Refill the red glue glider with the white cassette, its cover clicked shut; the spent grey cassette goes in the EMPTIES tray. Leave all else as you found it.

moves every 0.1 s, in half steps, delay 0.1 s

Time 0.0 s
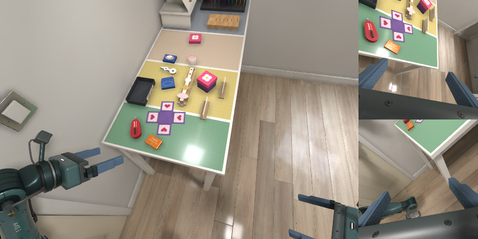C560 R570648253426557535559532574110e618660173 L439615290554567551584460464110e384640226

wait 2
B501498502
B503496505
B505495508
B506493510
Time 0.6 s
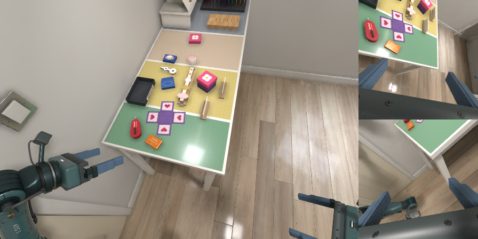C560 R570648254425557534558532575110e619660174 L439615289553567552585460465110e384640225

B507491512
B509489514
B510488516
B512487518
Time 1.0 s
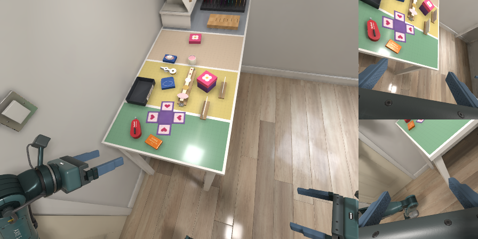C560 R571648258424557531555532577110e623660179 L439615288551567554586460468110e386640222

B513485521
B514483523
B515481525
B517480527
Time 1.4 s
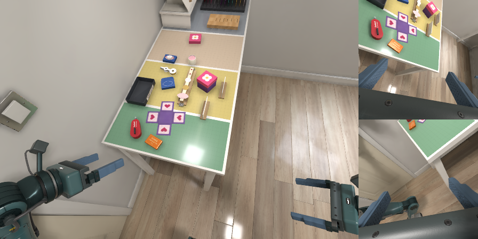C560 R573648265422557526550532581110e629660189 L439615286547567557588460474110e391640217

B519479529
B520478531
B521476533
B522475535
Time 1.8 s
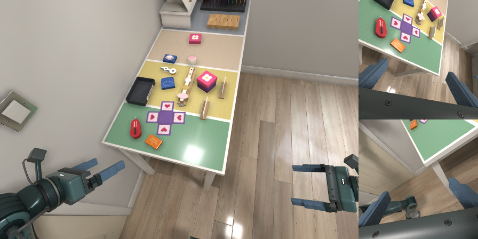C560 R575648273420557519543532584110e638660204 L439615284543567561590460481110e397640210

B523474537
B524472538
B525471540
B526470541
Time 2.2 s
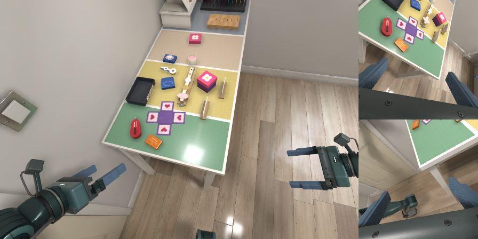C560 R576648287419557509532532589110e646660224 L440615280535567566591460493110e407640203

B527469543
B528468544
B529467546
B530467547
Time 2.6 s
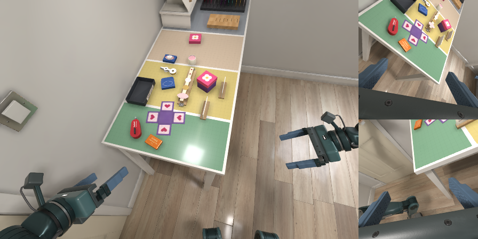C560 R575648301418557498520532593110e653660248 L441615276525567570591460505110e419640195

B531466548
B532465549
B532464550
B532464550
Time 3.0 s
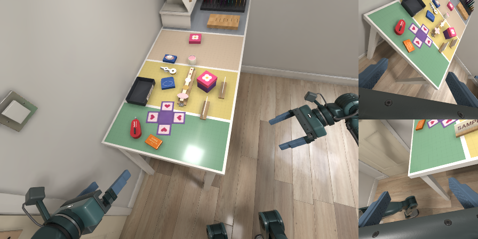C560 R571648317419557486506532595110e657660276 L443615272514567573590460519110e433640189

B533463551
B534463552
B534462553
B534462553
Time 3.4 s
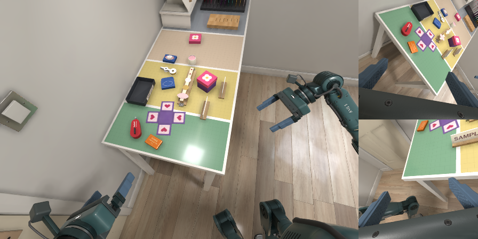C560 R566648333423557473490532594110e656660306 L446615269503567574585460533110e449640184

B534462553
B534462553
B534462554
B535462554
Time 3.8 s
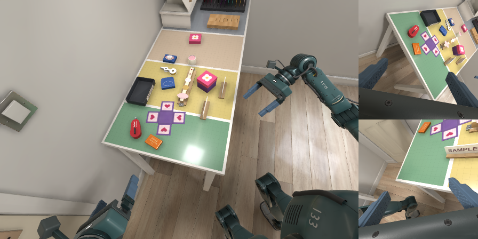C560 R557648349428557460475532591110e651660337 L450615265490567574579460547110e467640183

B535462553
B534462553
B534462553
B534462553
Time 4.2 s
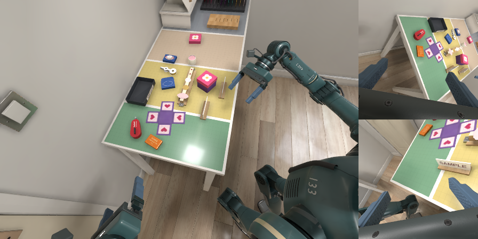C560 R545648363436557449460532586110e640660367 L454615262478567571570460559110e484640184

B534463552
B533463552
B532464551
B532464550
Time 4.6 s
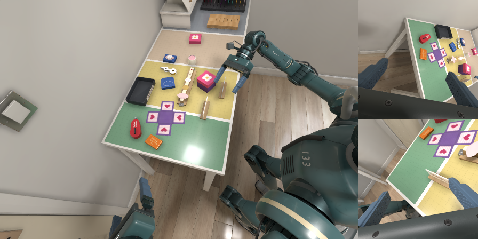C560 R532648374445557439447532578110e625660394 L458615260467567567559460570110e501640188

B532465549
B531465548
B530466547
B529467546
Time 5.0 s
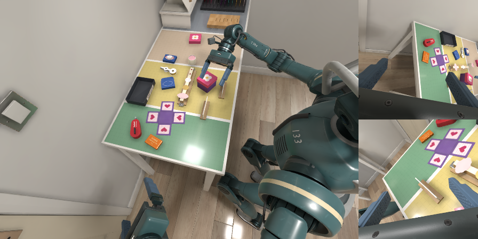C560 R519648383455557432435532569110e607660416 L463615259457567561548460578110e516640194

B528468545
B528469544
B527470542
B526471540
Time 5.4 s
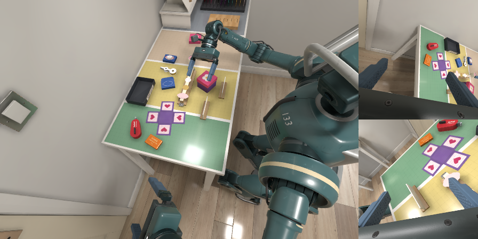C560 R505648389465557426426532560110e588660434 L467615258449567554537460584110e529640201

B524472539
B523473537
B522474535
B521476533
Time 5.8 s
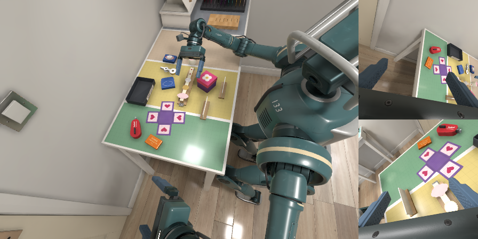C560 R493648392474557422420532551110e569660448 L470615258443567548526460588110e539640209

B520477532
B519478530
B518480528
B516481526
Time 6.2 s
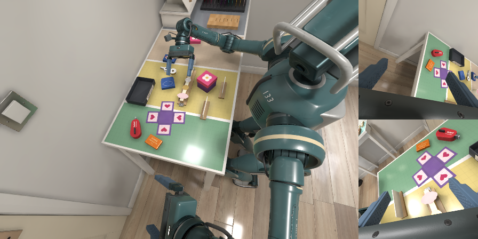C560 R484648394481557420416532543110e553660457 L473615258439567543519460590110e547640217

B514483524
B513484521
B512486519
B511487517
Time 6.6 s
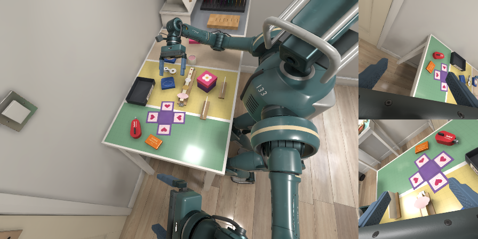C560 R475648395487557419412532536110e540660463 L475615259436567538511460591110e552640223

B509489515
B508491513
B506493510
B505494508
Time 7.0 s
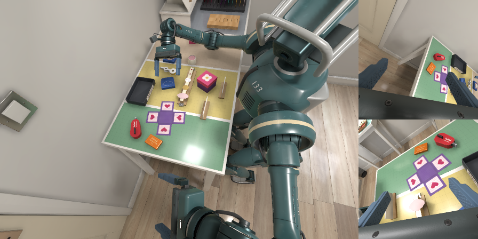C560 R470648395491557419411532532110e531660466 L477615259434567535507460591110e555640227

B504496505
B502497503
hold
hold
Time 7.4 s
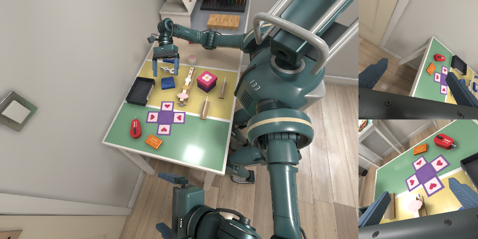C560 R468648395492557419410532531110e528660467 L477615259434567534506460591110e556640229

hold
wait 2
R500498500 L500498500
R500486500e500486500 L500486500e500486500
R500470500e500470500 L500470500e500470500
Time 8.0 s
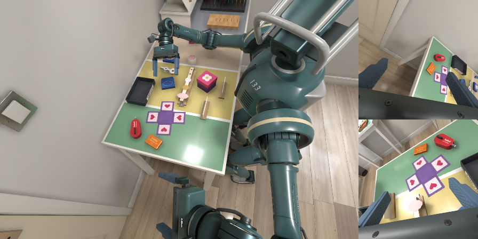C560 R469647395492557419410532531110e528660467 L477615259434567534506460591110e556640229

R500458500e500460500 L500458500e500460500
R500458500e500458500 L500458500e500458500
R500462500e502460501 L500462500e502462501
R500476500e502472501 L500476500e502474501
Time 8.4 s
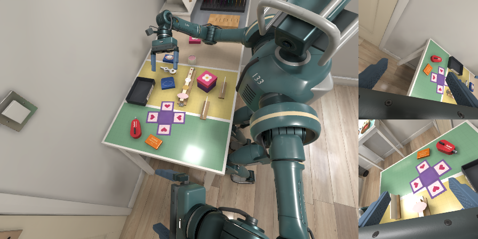C560 R469638395492557418410532531110e528651467 L477605259434567534506460591110e556632229

L500492500
R500500500 L500498500
R500496500 L500496500
R500492500e498494499 L500494500e500494500
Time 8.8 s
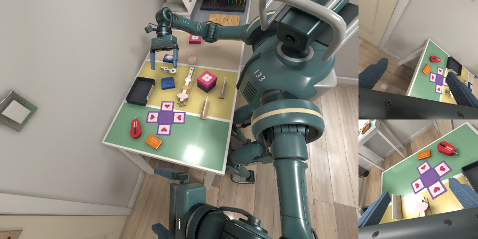C560 R469636395492557419410532531110e528648467 L477603259434567534506460591110e556629229

R500492500e501496498 L500494500
R500494500e502492501 L500494500
R500494500e500492500 L500492500
R500490500e500492500 L500492500
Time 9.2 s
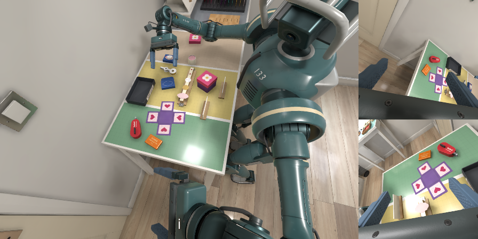C560 R469635395492557419410532531110e528647467 L477602259434567534506460591110e556627229

R500490500e500490500 L500492500
R500490500e500490500 L500490500
R500492500e500492500 L500490500
R500492500e500492500 L500492500
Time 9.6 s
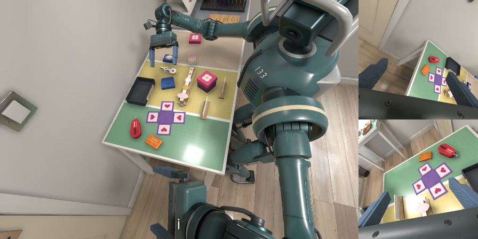C560 R469632395492557419410532531110e528644467 L477600259434567534506460591110e556625229

R500492500e500492500 L500492500
R500494500e500494500 L500494500
R500496500e500496500 L500496500
R500496500 L500496500
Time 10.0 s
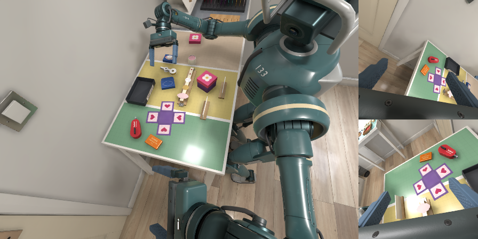C560 R469631395492557419410532531110e528643467 L477598259434567534506460591110e556623229

hold
hold
hold
E491503
E468509
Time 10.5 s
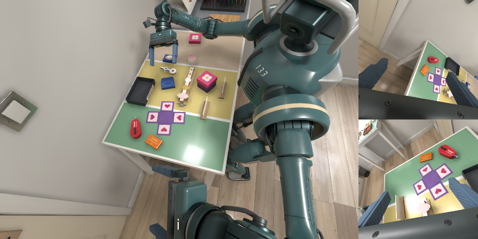C560 R469631395492557419410532531110e528643467 L477598259434567534506460591110e556623229

E436518
E403527
E378534
E364538
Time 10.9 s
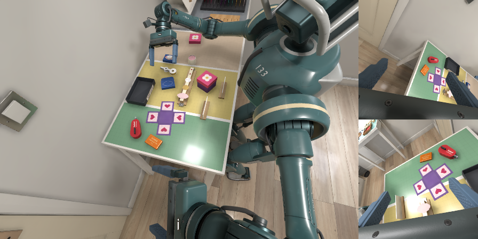C560 R469631395492557419410532531110e528643467 L477598259434567534506460591110e556623229

E363538
E376535
E401528
E436518
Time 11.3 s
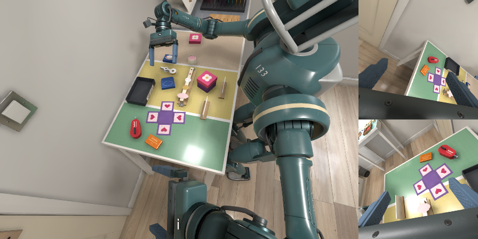C560 R469631395492557419410532531110e528643467 L477598259434567534506460591110e556623229

hold
hold
hold
hold
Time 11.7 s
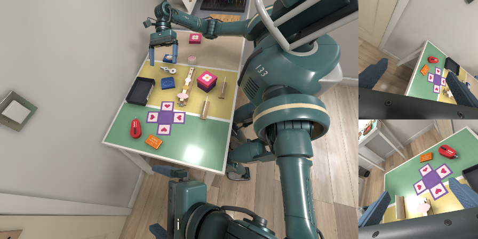C560 R469631395492557419410532531110e528643467 L477598259434567534506460591110e556623229

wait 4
Le488506502
hold
L498500501e484508504
Le481512505
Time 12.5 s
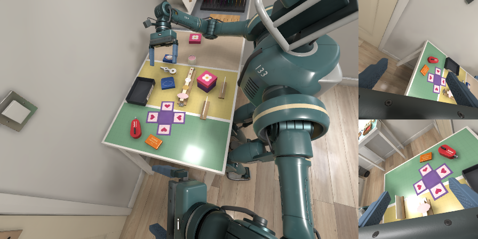C560 R469631395492557419410532531110e528643467 L477598259434567534506460591110e554624229

hold
Le485512506
L501500502e477514507
L499500503e473512508
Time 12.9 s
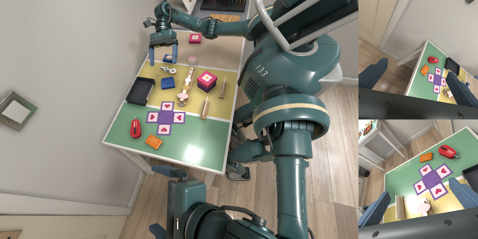C560 R469631395492557418410532531110e528642467 L477598259434567533506460591110e551626230

Le476514509
L500498500500502500460e474512510
L493508509499506503460e483510506
L484518521500510504460e501510502
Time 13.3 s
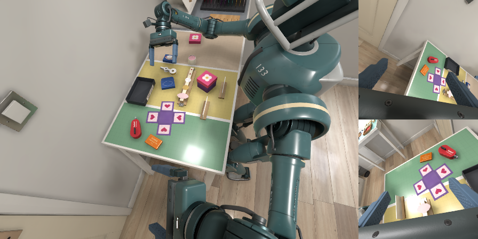C560 R469630395492557419410532531110e528642467 L477598259434567534506460591109e545629232

L476528533498516505460e503516503
L469538542497520508460e497524508
L460548554497526510460
L453554561498530511460
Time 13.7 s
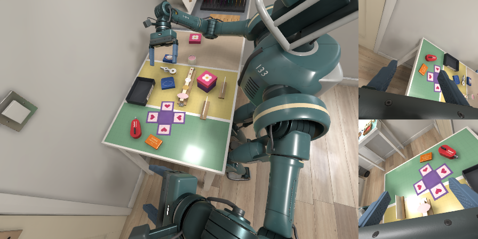C560 R469630395492557419410532531110e528642467 L472604266435565540518462591073e545633233

L450558566496532512460
L450560566497534514500
L451560568497534514500
L451560568497534514500
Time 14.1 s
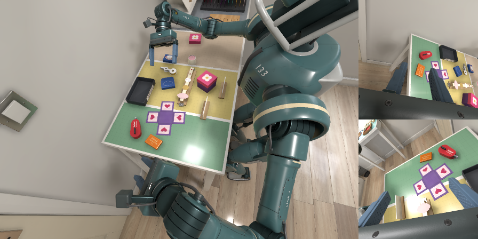C560 R469631395492557419410532531110e528642467 L461617280441561554543467584037e542640236

L450560566497534514500e459532533
L450560566496534512500e451536540
L448560567494532513500
L450560566495532515500
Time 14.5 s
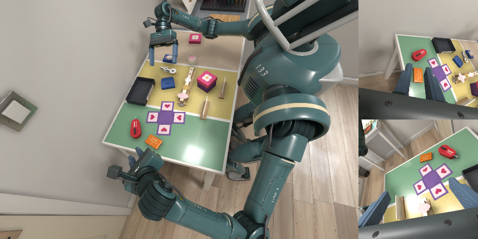C560 R469631395492557419410532531110e528642467 L450631295452557566566474570024e533646243

L452560565497534514500
L452560565496534512500
L452560565495534515500
L454562565495536515500
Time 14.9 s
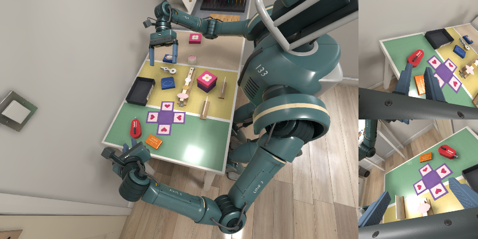C560 R469631395492557419410532531110e528642467 L440644308463556574582483554024e521652254

L461562562496534512500
L468562557496530512500
L479558551496524512500
L487552544497520510500
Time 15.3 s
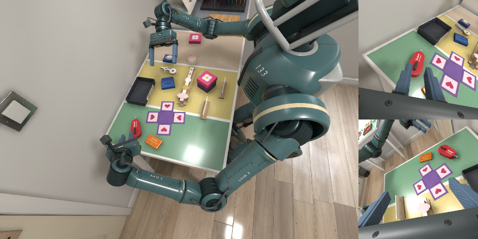C560 R469631395492557419410532531110e528642467 L430660323480555581596494528024e511654268

L491542533498516507500
L497530525498512505500
L499518513
L500506504
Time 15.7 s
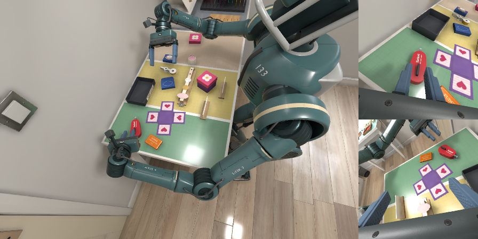C560 R469631395492557419410532531110e528642467 L428669331488556582599500515024e507654275

L500500500500500500500
hold
L500500500
L500506506
L499516515
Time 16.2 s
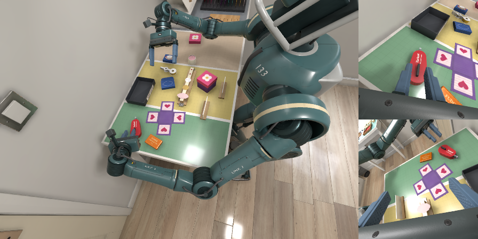C560 R469631395492557419410532531110e528643467 L428670332488556582599500514024e507654275

L501526525
L501534532
L501534530
L498530522500498500500e503516520
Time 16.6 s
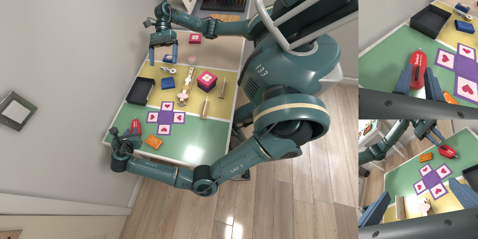C560 R469631395492557419410532531110e528643467 L428675337488556582599500514024e507657278

L499524513
L499516509
L500508504
hold
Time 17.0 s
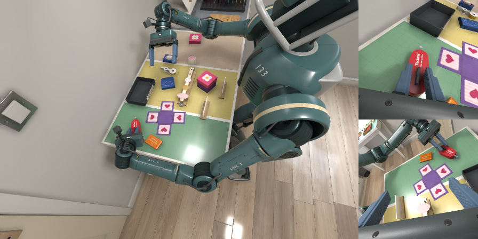C560 R469631395492557419410532531110e528642467 L428681340488556582599500515024e507659281

L500502500500500500476
hold
hold
hold
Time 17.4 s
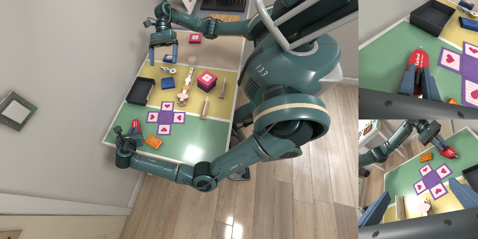C560 R469631395492557419410532531110e528642467 L428681340488556582599500515009e507659281

hold
hold
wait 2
R502506482505496502460 L500492500
R505514462508492503460 L504482499
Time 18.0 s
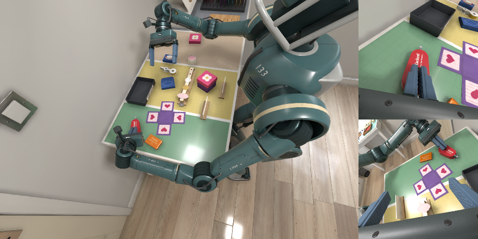C560 R469631395492557419410532531110e528643467 L428681340488556582599500515005e507659281

R508522443513488506460 L517470494
R510526432515484507500 L534466487
R512530418518480508500 L556466479502498499500
R513538410521478509500 L573470472502496499500
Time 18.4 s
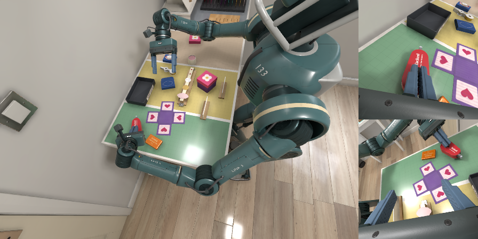C560 R470635384497564424407525525081e523642461 L432676339487556582599500515005e510660277

R513544405523478510500 L588480467
R512548408524478512500 L595490464500498500500e580522435
R511554410524476512500 L599498462502496499500e588518439
R510558415523476510500 L599504462502496499500e594508438
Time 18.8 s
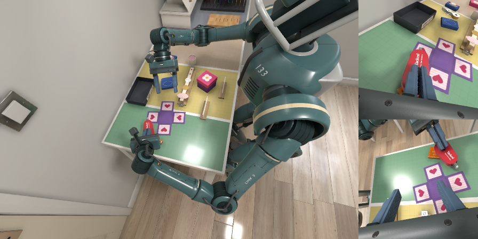C560 R473645363503577436402515512068e514640448 L450671332485556581598500518005e525664263

R511562417523478510500 L593512464e594502443
R512564418524476512500 L584520468502498499500e589498453
R511564423521476511500 L567528474e580498468
R511564427521480509500 L552530480500498500500e565500480
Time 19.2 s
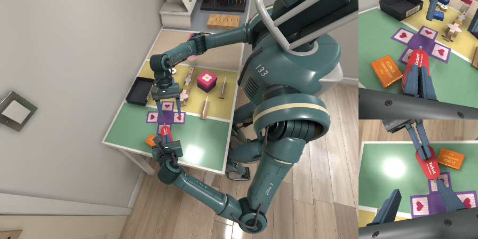C560 R475658344507588452400506495068e508637430 L471673325483556581598500521005e545665251

R511558440518484508500 L536524486
R509550451514486508500 L522516491
R506538466511488507500 L509508496
R506528476508492503500
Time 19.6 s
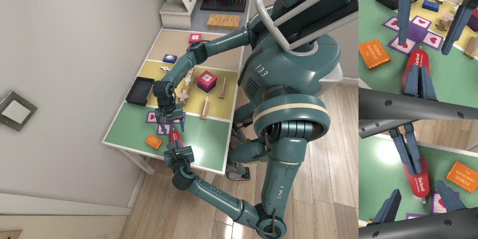C560 R478671330507594466402501482068e507637414 L480678322482556581598500522005e556665248

R504514488503496503500
L500500500
hold
L500500500500498500500
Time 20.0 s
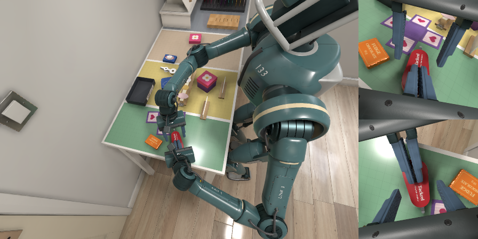C560 R479675327507595470403500478068e508636410 L480679322482556581598500521005e556665248

hold
hold
hold
L500504500
L500508500
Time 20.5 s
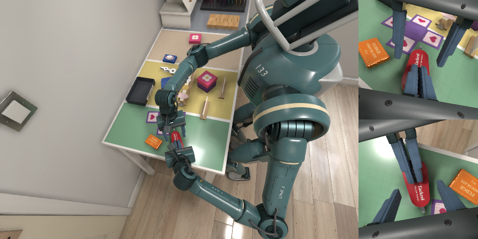C560 R479675327506595470402500478068e508637410 L480679322481556581598500522005e557665247

L500510500
L499510498
L499510498
L500500500
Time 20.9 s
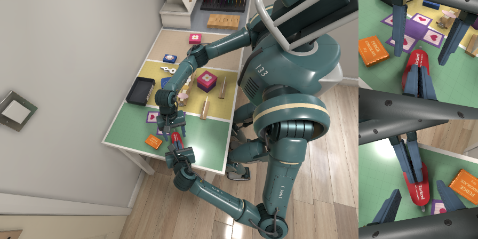C560 R479675327506595470402500478068e508636410 L480680322481556581598500522005e557666248

hold
hold
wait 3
R502508495
R503518490500502500500
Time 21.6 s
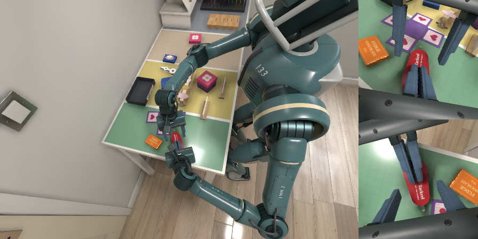C560 R479675327507595470402500478068e508637410 L480680322481556581598500522005e557666248

R503528490
R502534493
R502532495
R502526499
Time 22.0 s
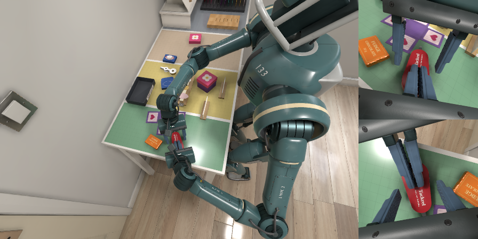C560 R479681325506595470402500479068e509639408 L480680322481556581598500522005e557666248

R501518502
R498512501
hold
R500502500
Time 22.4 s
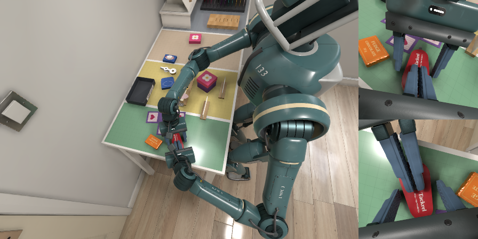C560 R479685325506595470402500479068e509641408 L480680322481556581598500522005e557666248

R500500500500500500460
R500500500500500500460
R500500500500500500460
R500500500500500500460
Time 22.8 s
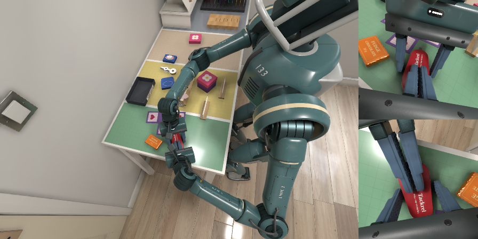C560 R479686325506595470402500479059e509641408 L480680322481556581598500522005e557666248

R500500500500500500460
R500500500500500500490
R500500500500500500490
R500500500500500500490
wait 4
R500502500 L500496500
R500504500 L500492500
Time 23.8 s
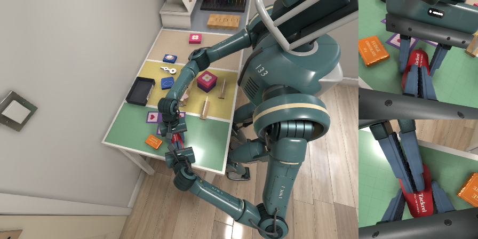C560 R479686325506595470402500479047e509641408 L480680322481556581597500522005e557666248

R500506500 L500486500
L500482500
R499512503 L501478502
L501476502
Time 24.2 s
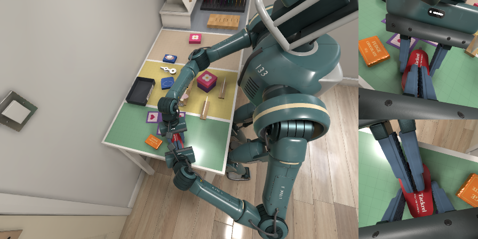C560 R479685324507595468402500479047e509641409 L480679321481557580597500523005e557665247

L501472502
L501468502
R500520504 L501466502507502502500
R500518504 L501468502
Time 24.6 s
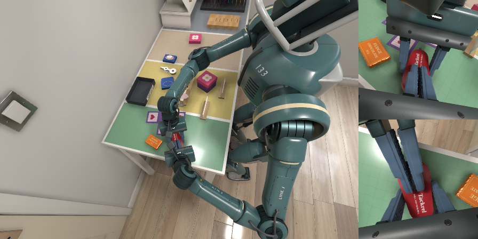C560 R479684325507595469402500479048e509641409 L480676322481557580597500522005e556664246

R501502497 L500486500
R500500500 L500490500
hold
hold
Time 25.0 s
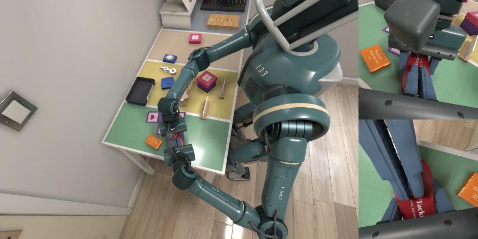C560 R479685325506595469402500479047e509641408 L480672322482556581598500522005e555663246

hold
R500500500500500500511 L504500481
L510500458
L518502442
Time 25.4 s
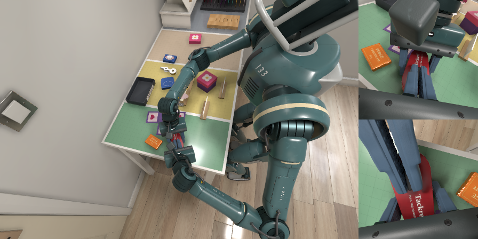C560 R479685325506595469402500479056e509641408 L481672319482555581598500522005e556663245

R500498500 L532500437
R500486500 L558496450e571498496
R499474498500502500500 L580494469499500498500e587506510
R500472496500508500500 L583492483
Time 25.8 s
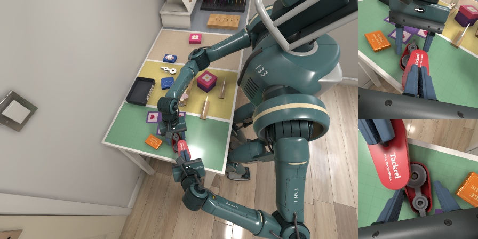C560 R479683325506595469402500479058e509640409 L490671307481556581598500522005e568661243

R502476493500514500500 L573494489
R502484489500522500500 L557496493
R501490487498530501500 L541496495
R501494487498536501500 L523498498498500501500
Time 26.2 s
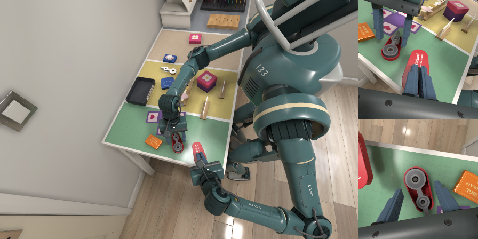C560 R480679323502595469400500493058e509638408 L505670305482556581598500522005e585662247

R501496487498538501500
R501494485498536501500
R501494485498534501500
R501496487498532501500e505510490
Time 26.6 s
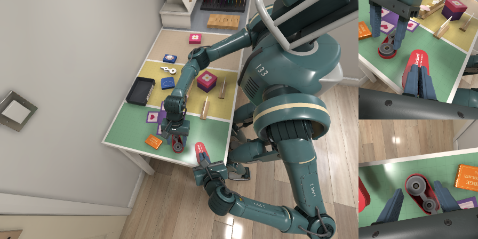C560 R480677320493594468402500521058e509639407 L507670304482556581598500522005e588662248

R503496490499528498500
R502496493499520498500
R500498494498514501500
hold
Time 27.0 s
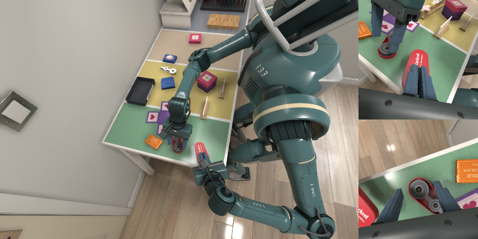C560 R480677318487594469408501539058e509640405 L507670304482556581598500522005e587662248

R500500500500502500500
R500500500
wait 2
R500508500
R500518500
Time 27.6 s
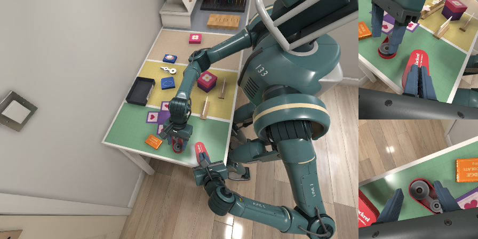C560 R480677317487594469409500541058e509640405 L507670305482556581598500522005e587662248

R500524500501500502500
R500524500
R498518501
R498512501
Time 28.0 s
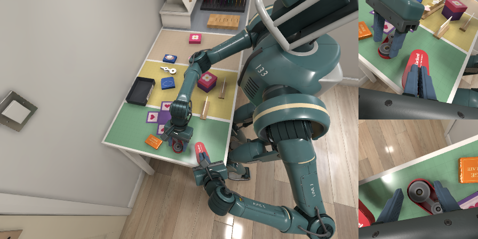C560 R480681317486594469409500540058e510642405 L507670305482556581598500522005e587662248

hold
hold
R500500500500500500476
hold
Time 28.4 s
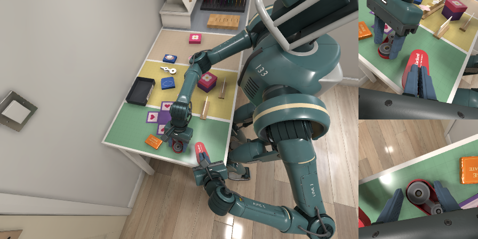C560 R480683317486594469409500540058e510642405 L507670305482556581598500522005e587662248

hold
hold
hold
hold
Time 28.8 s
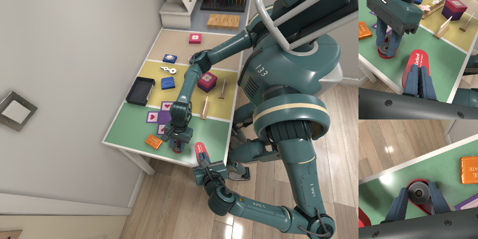C560 R480683317486594469409500540038e510642405 L507670305482556581598500522005e587662248

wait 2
R500490500
R500480500
R499464503
R494450507500502500500
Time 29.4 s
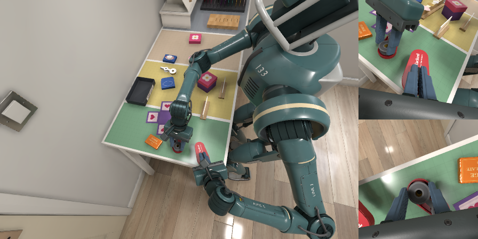C560 R480680317486594469409500540038e510641405 L507670305482556581598500522005e587662248

R483442523500508500500
R469440542500516500500
R456448559499522498500
R449458573499522498500
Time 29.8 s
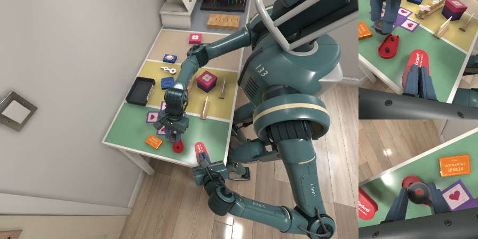C560 R475667324483594470412500548038e508636408 L507670305482556581598500522005e587662248

R443472582500524500500
R440486585502526499500
R438494586500526500500
R438498586500526500500e503500546
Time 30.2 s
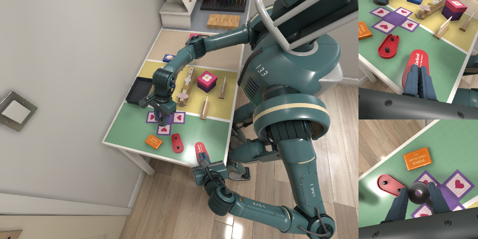C560 R462662342479594474423500564038e506632420 L507670304482556581598500522005e587662248

R438500586501524502500e505504541
R440502585503522501500
R440502585500524500500
R440500585500524500500
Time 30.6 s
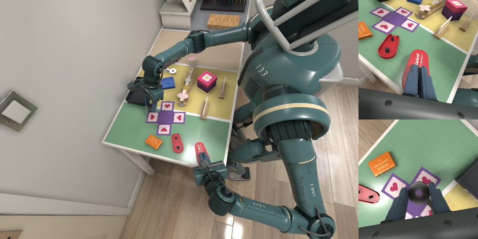C560 R449662362474594478436500577038e507632429 L507670304482556581598500522005e588662248

R439500587500524500500
R440502585500526500500
R443508582500526500500
R447514576501524502500
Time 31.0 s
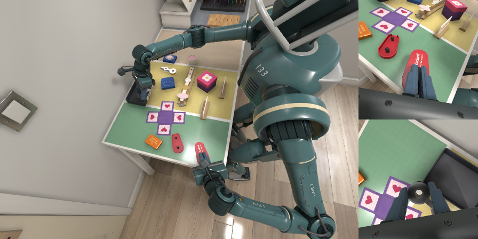C560 R435662381471594483452501588038e507630436 L507670305482556581598500522005e588662248

R457520561501518502500
R467524549502512499500
R477522535502508499500
R486518520501506502500
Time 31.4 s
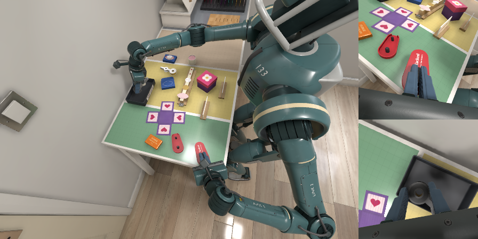C560 R426667394469594487464501593038e508629437 L507670305482556581598500522005e588662248

R495510508501504502500
R499504503500502500500
hold
hold
R498514501
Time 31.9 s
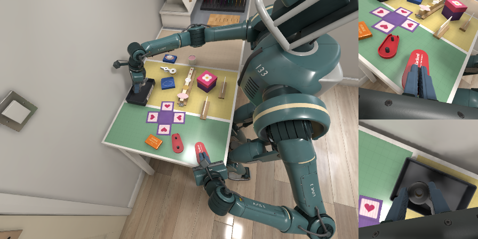C560 R425669395468594488466500594038e508630437 L507670304482556581598500522005e587662248

R497528503
R497540503
R499544503
R500542500
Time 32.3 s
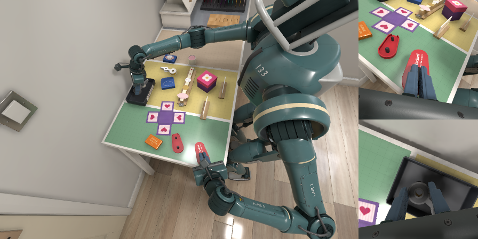C560 R425674396468594488466500594038e508632437 L507670305482556581598500522005e587662248

R500534500
R500522500
R500514500500500500511
hold
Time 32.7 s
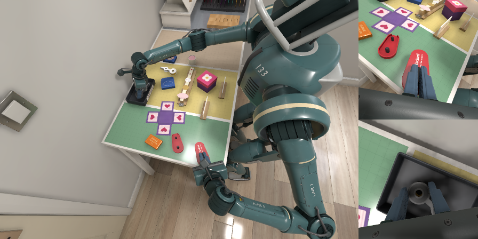C560 R424682396468594488466500594038e509635436 L507670305482556581598500522005e587662248

hold
hold
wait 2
R500492500
R500480500
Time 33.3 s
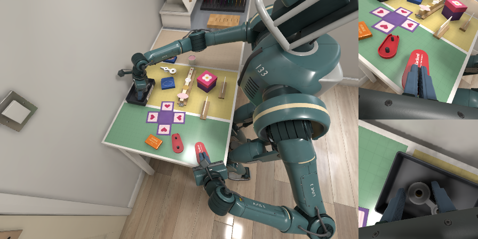C560 R424683396468594488466500594049e509636436 L507670305482556581598500522005e587662248

R501464502
R503452503500498500509
R515448511500482500500
R528452524500466500500
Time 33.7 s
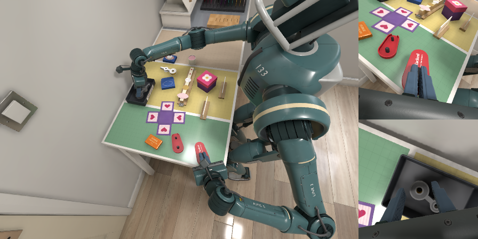C560 R425675396468594488465500594053e508633437 L507670305482556581598500522005e587662248

R540452532498452501500
R548454537498444501500e523500560
R556466545499442498500
R559480548499442498500
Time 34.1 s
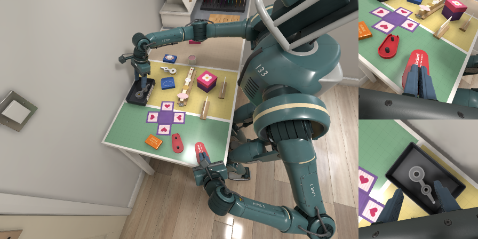C560 R433664403473594478436500577058e512631449 L507670305482556581598500522005e587662248

R562492551499442498500
R567498554499440498500
R568502555499440498500
R566502556499442498500
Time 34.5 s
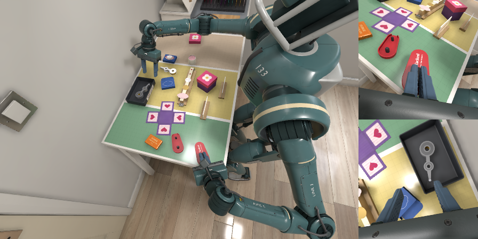C560 R447661414486594469409500541058e520632462 L507670305482556581598500522005e587662248

R566508554499442498500
R562518549500442500500
R554528546500444500500
R548536542499448498500
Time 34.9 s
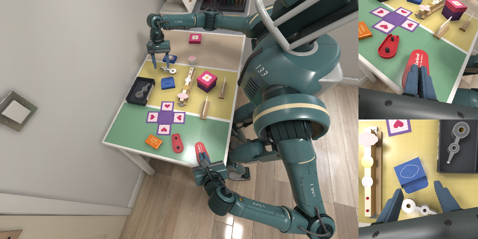C560 R461663426500594466400500498058e528633472 L507670305482556581598500522005e587662248

R539538534499456498500
R531536525499466498500
R522526517500474500500
R513518512500482500500
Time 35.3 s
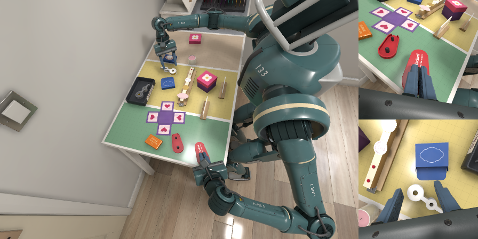C560 R470671434512594467406500465058e533635476 L507670305482556581598500522005e587662248

R507510506500490500500
hold
hold
hold
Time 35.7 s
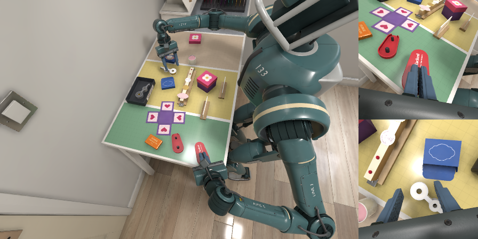C560 R472674435515594469410500456058e534636476 L507670305482556581598500522005e587662248

R500514504502502499500
R500528506
R500536506
R500536504
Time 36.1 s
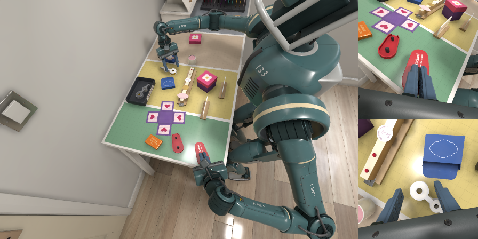C560 R472678436515594469410501457058e534637476 L507670305482556581598500522005e587662248

R501530502501500502500
R500520500
hold
hold
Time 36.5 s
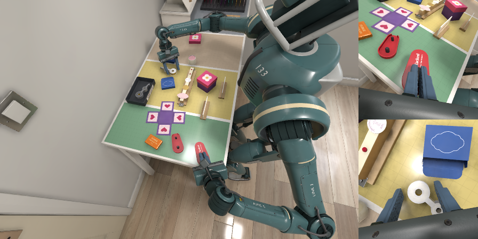C560 R472684437515594470410500457058e536639476 L507670305482556581598500522005e587662248

R499500498500500500476
hold
R500500500
hold
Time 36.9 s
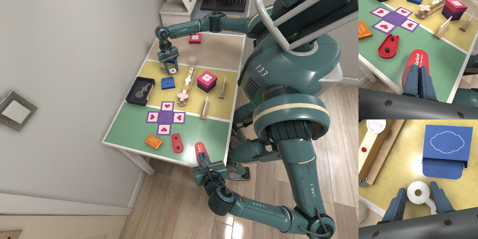C560 R472684436515594470410500457041e535639476 L507670305482556581598500522005e587662248

hold
hold
R500500500500500500495
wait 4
R500490500
R501478497500502500500
R501464487500504500500
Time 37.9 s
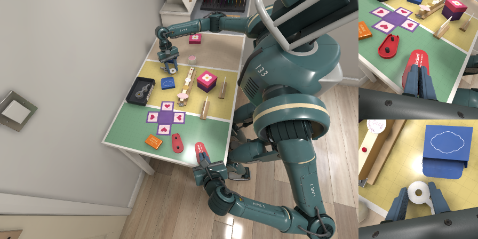C560 R472683436515594470410500457039e535639476 L507670305482556581598500522005e587662248

R502452476500508500500
R502440461500512500500
R503434447500516500500
R506442427500518500500
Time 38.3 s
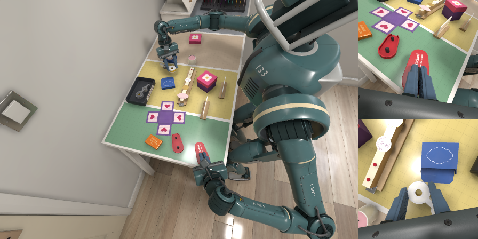C560 R473673431512594469407500463039e534636476 L507670305482556581598500522005e587662248

R508454409500520500500
R509470400499520498500
R510484396497522499500
R509496394498522501500
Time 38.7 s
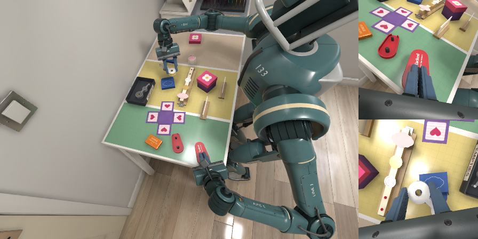C560 R474662412508594468403500477039e528634471 L507670305482556581598500522005e587662248

R509500394500520500500
R511500395500518500500
R510500396501520502500
R510500396500520500500e464510434
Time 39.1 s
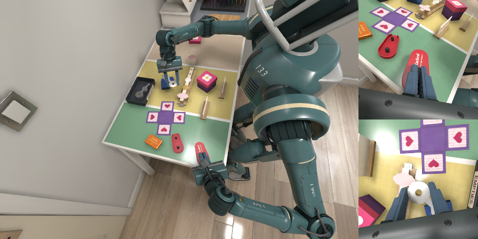C560 R477662389503594466400500492039e520636461 L507670305482556581598500522005e587662248

R509500394498520501500
R509500394500520500500
R510498396500520500500
R510500396499520503500
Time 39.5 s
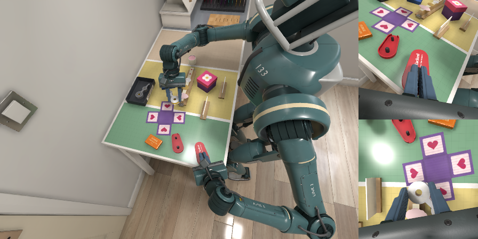C560 R479662365498594466400501507039e513637446 L507670305482556581598500522005e587662248

R510502396499520503500
R510508396500522500500
R510518398500524500500
R509532407498520501500
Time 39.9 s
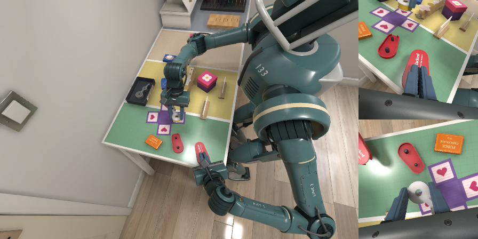C560 R481662342493594467403500523039e507636427 L507670305482556581598500522005e587662248

R507542418498516501500e506518427
R507546433500514500500
R505544451501512502500
R502534467499508503500
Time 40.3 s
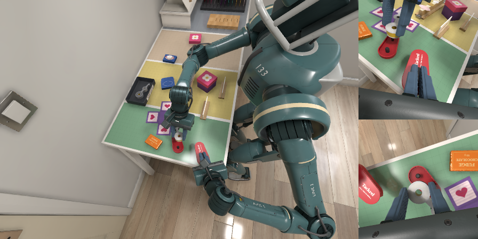C560 R483671323488594469407501536039e508638411 L507670304482556581598500522005e588662248

R503524480498506501500
R500512489
R501504497
hold
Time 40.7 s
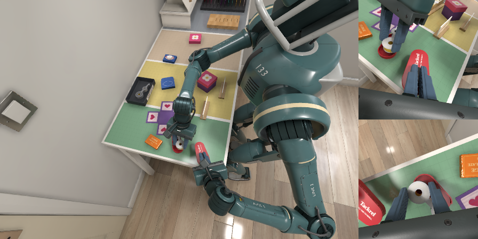C560 R483677318486594469409500541039e510640406 L507670305482556581598500522005e588662248

hold
R498500501
R496502500
R491502499
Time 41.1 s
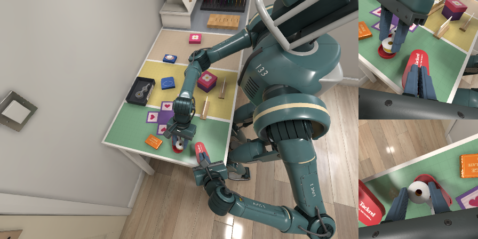C560 R483677318486594469409500541039e510641406 L507670304482556581598500522005e588662248

R489504500
R489504500
R491504499
R491506499
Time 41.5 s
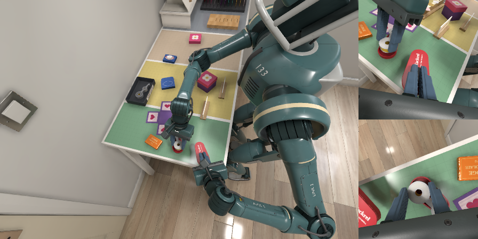C560 R481678318486594468409500541039e510640406 L507670305482556581598500522005e588662248

R494510500502500499500
R498512501
R500510500
R500510500
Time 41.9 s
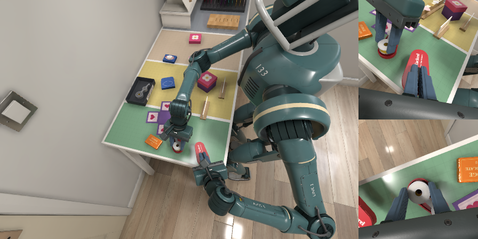C560 R480680317486594469409500541039e510641405 L507670304482556581598500522005e588662248

R498512501
R498512501
R501510502
R501510502
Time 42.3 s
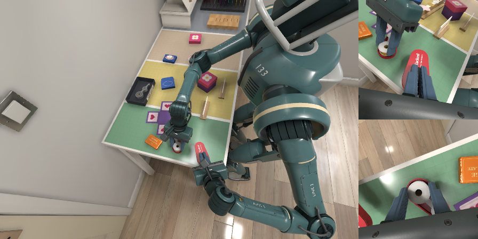C560 R480682318486594469409500541039e510642405 L507670305482556581598500522005e588662248

R500508500
hold
R500500500
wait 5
R500500500500500500518
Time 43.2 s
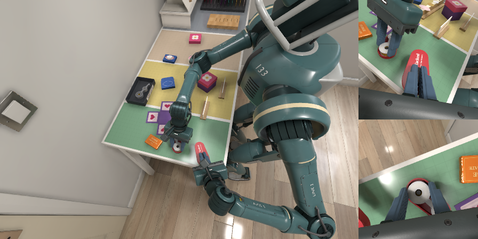C560 R480683318486594469409500541039e510642405 L507670305482556581598500522005e588662248

hold
hold
hold
R500498500
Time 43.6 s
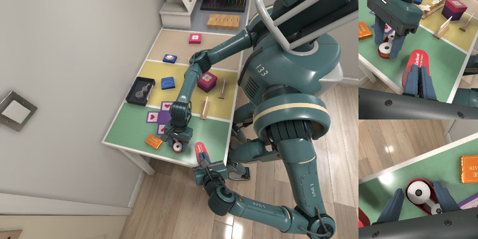C560 R480683318486594469409500541057e510642405 L507670305482556581598500522005e588662248

R500488500
R501474502500500500540
R497462514500500500540
R492454531500500500540
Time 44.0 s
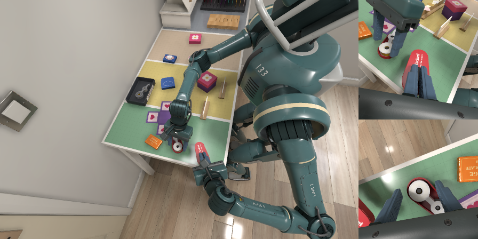C560 R480679318486594469409500541067e510641405 L507670304482556581598500522005e588662248

R488448554500500500539 L491500505
R485448572 L481500512
R481454586 L468500518
R481460591 L458500525
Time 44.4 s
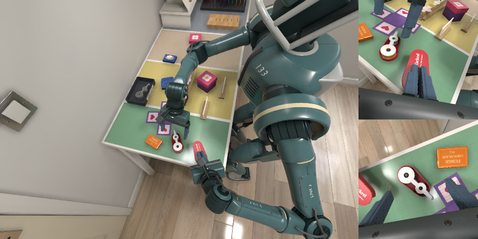C560 R477668331486594469409500541103e507637415 L504670306482556581598500522005e585662247

R481466586 L448502533
R484474577 L443504535
R487480561 L447508531503500501500
R489484545e508504531 L456512525
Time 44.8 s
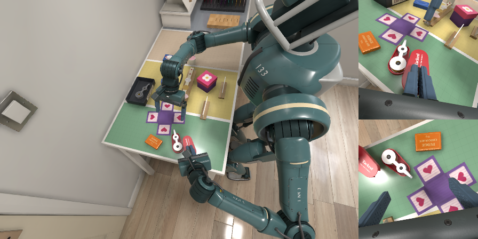C560 R473661350486594469409500541110e508634431 L492671313482556581598500522005e571661243

R495492526e504502516 L468512518
Re501502504 L480510514500500500500
R500500500 L489506506
L498502501
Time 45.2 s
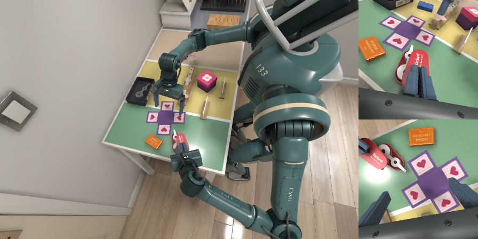C560 R472659354486594469409500541110e509635436 L486673317482556581598500522005e563662244

hold
hold
L487502511
L472504521
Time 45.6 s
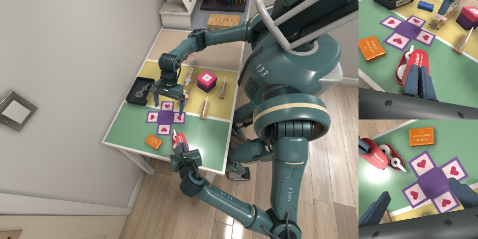C560 R472659354486594469409500541110e509635435 L486674317482556581598500522005e563662244

L468512523498500501500
L476518520
L485518512
L495516504
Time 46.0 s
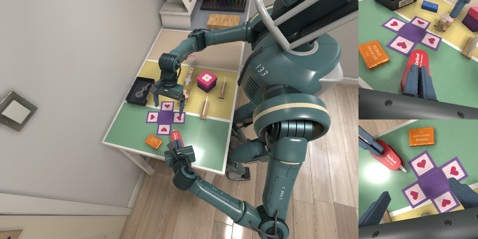C560 R472659354486594469409500541110e509635435 L480677322482556581598500522005e556663246

L500514500
L500514500
L500512500
L500512500
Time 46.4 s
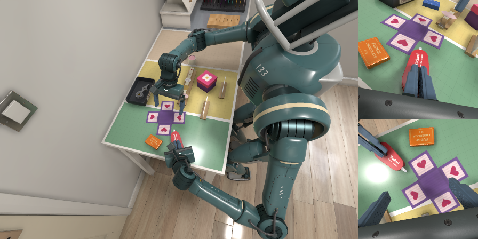C560 R472659354486594469409500541110e509635435 L480680322482556581598500522005e556664247

L500514500
L500520500
L500526500
L500532500
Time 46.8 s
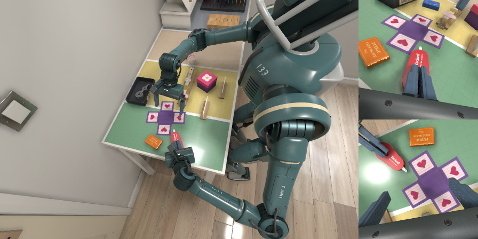C560 R473659354486594469409500541110e509635435 L480680322481555581598501522005e557665248

hold
L500532500
hold
hold
L500516500
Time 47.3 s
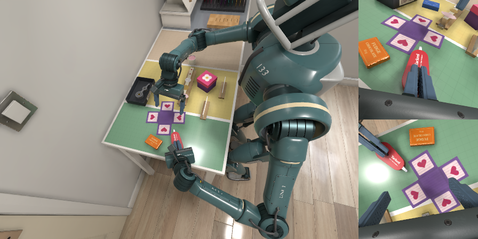C560 R473659354486594469409499541110e509635435 L479681322481554582598501522005e557665248

L500502500
L500494500
L500490500
L500490500
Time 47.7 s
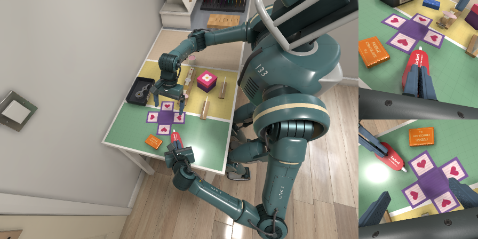C560 R472659354486594469409500541110e509635435 L479680322482556581598500522005e556665247

hold
hold
hold
L489488504500502500500
L476476509
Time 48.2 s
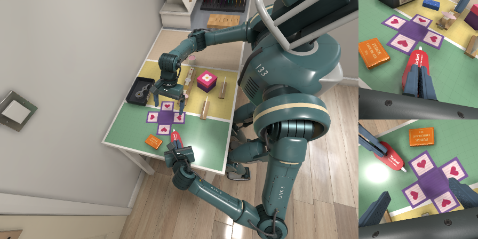C560 R472659354486594469409500541110e509635435 L479679322482556580598501522005e556664247

L456470514500502500500
L441470520500502500500
L423476529500504500500
L409486537500504500500
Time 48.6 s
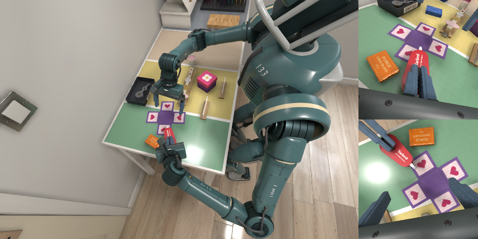C560 R472659354486594469409500541110e509635435 L472674324483556581598500520005e544664250

L405494536500504500500
L408498535e418498565
L414502533501502502500
L421506530501502502500
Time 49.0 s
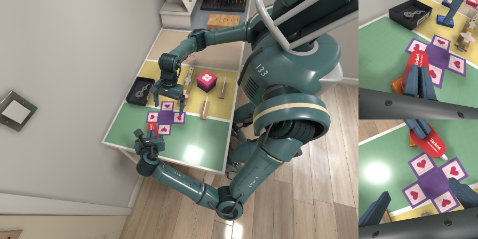C560 R472659354486594469409500541110e509635435 L450671333486557581599500517005e524663263

L432512524499502503500
L442518522
L451522518500500500500
L461522515500502500500
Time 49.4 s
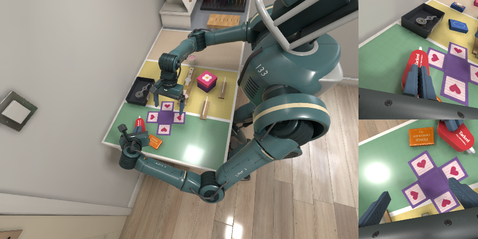C560 R472659354486594469409500541110e509635435 L435674338487556582599500515005e511660274

L474524510
L485524506
L492520501
L497512499
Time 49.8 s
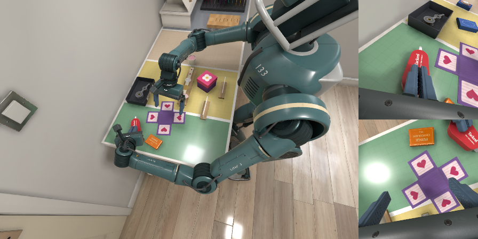C560 R472659354486594469409500541110e509635435 L428679341488556582599500514005e507658280

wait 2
L500502500
hold
L500504500
L500506500
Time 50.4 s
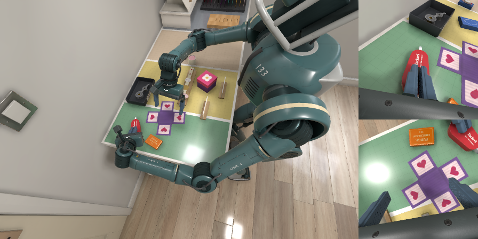C560 R472659354486594469409500541110e509635435 L428681341488556582599500514005e507658281

L500508500
L500500500
hold
hold
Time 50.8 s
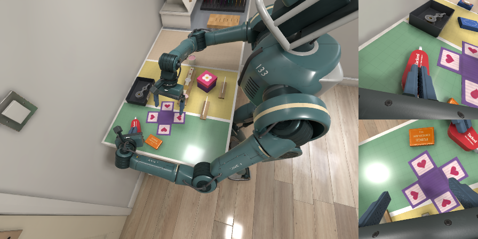C560 R472659354486594469409500541110e509635435 L428681341488556582599500514005e507658281

hold
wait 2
L500502500500500500510
L500500500500500500509
hold
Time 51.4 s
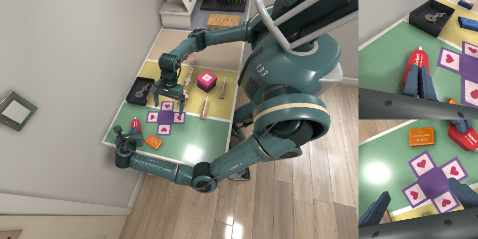C560 R472659354486594469409500541110e509635435 L428681341488556582599500514010e507658281

hold
L501498497
L502490493
L502480489500500500540
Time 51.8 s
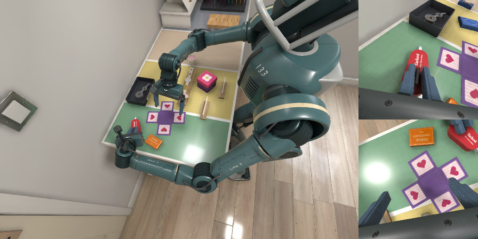C560 R472659354486594469409500541110e509635435 L428681340488556582599500514014e507658280

L506468483497500499540
L513464473495498498540
L523462464487494499540
L532460456480490497540
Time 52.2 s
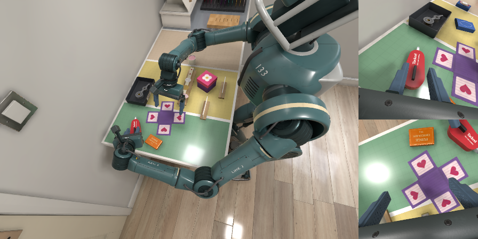C560 R472659354486594469409500541110e509635435 L430674336488558581599500515035e508656276

L538456449476488494540
L541454446476490494540
L537458452479492495540
L529466459483492494539
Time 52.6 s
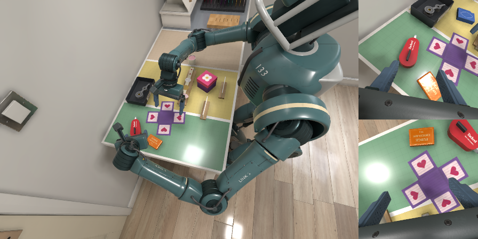C560 R472659354486594469409500541110e509635435 L439663324483573567597500524076e512652264

L522472468485494495500
L517478477490496497500
L509490490496498500500
hold
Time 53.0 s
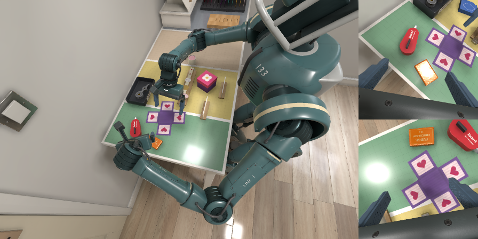C560 R472659354486594469409500541110e509635435 L443658318483579559596500528110e514647258

L500502500
L500500500
hold
hold
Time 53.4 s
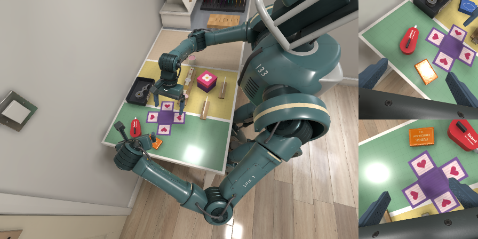C560 R472659354486594469409500541110e509635435 L443658318483579559596500528110e514647258

hold
hold
hold
hold
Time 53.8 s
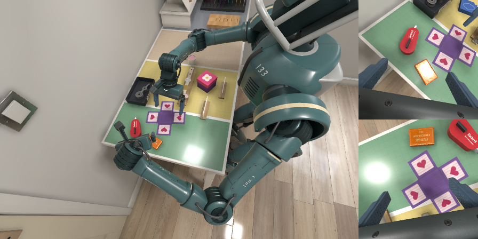C560 R472659354486594469409500541110e509635435 L443658318483579559596500528110e514647258

done
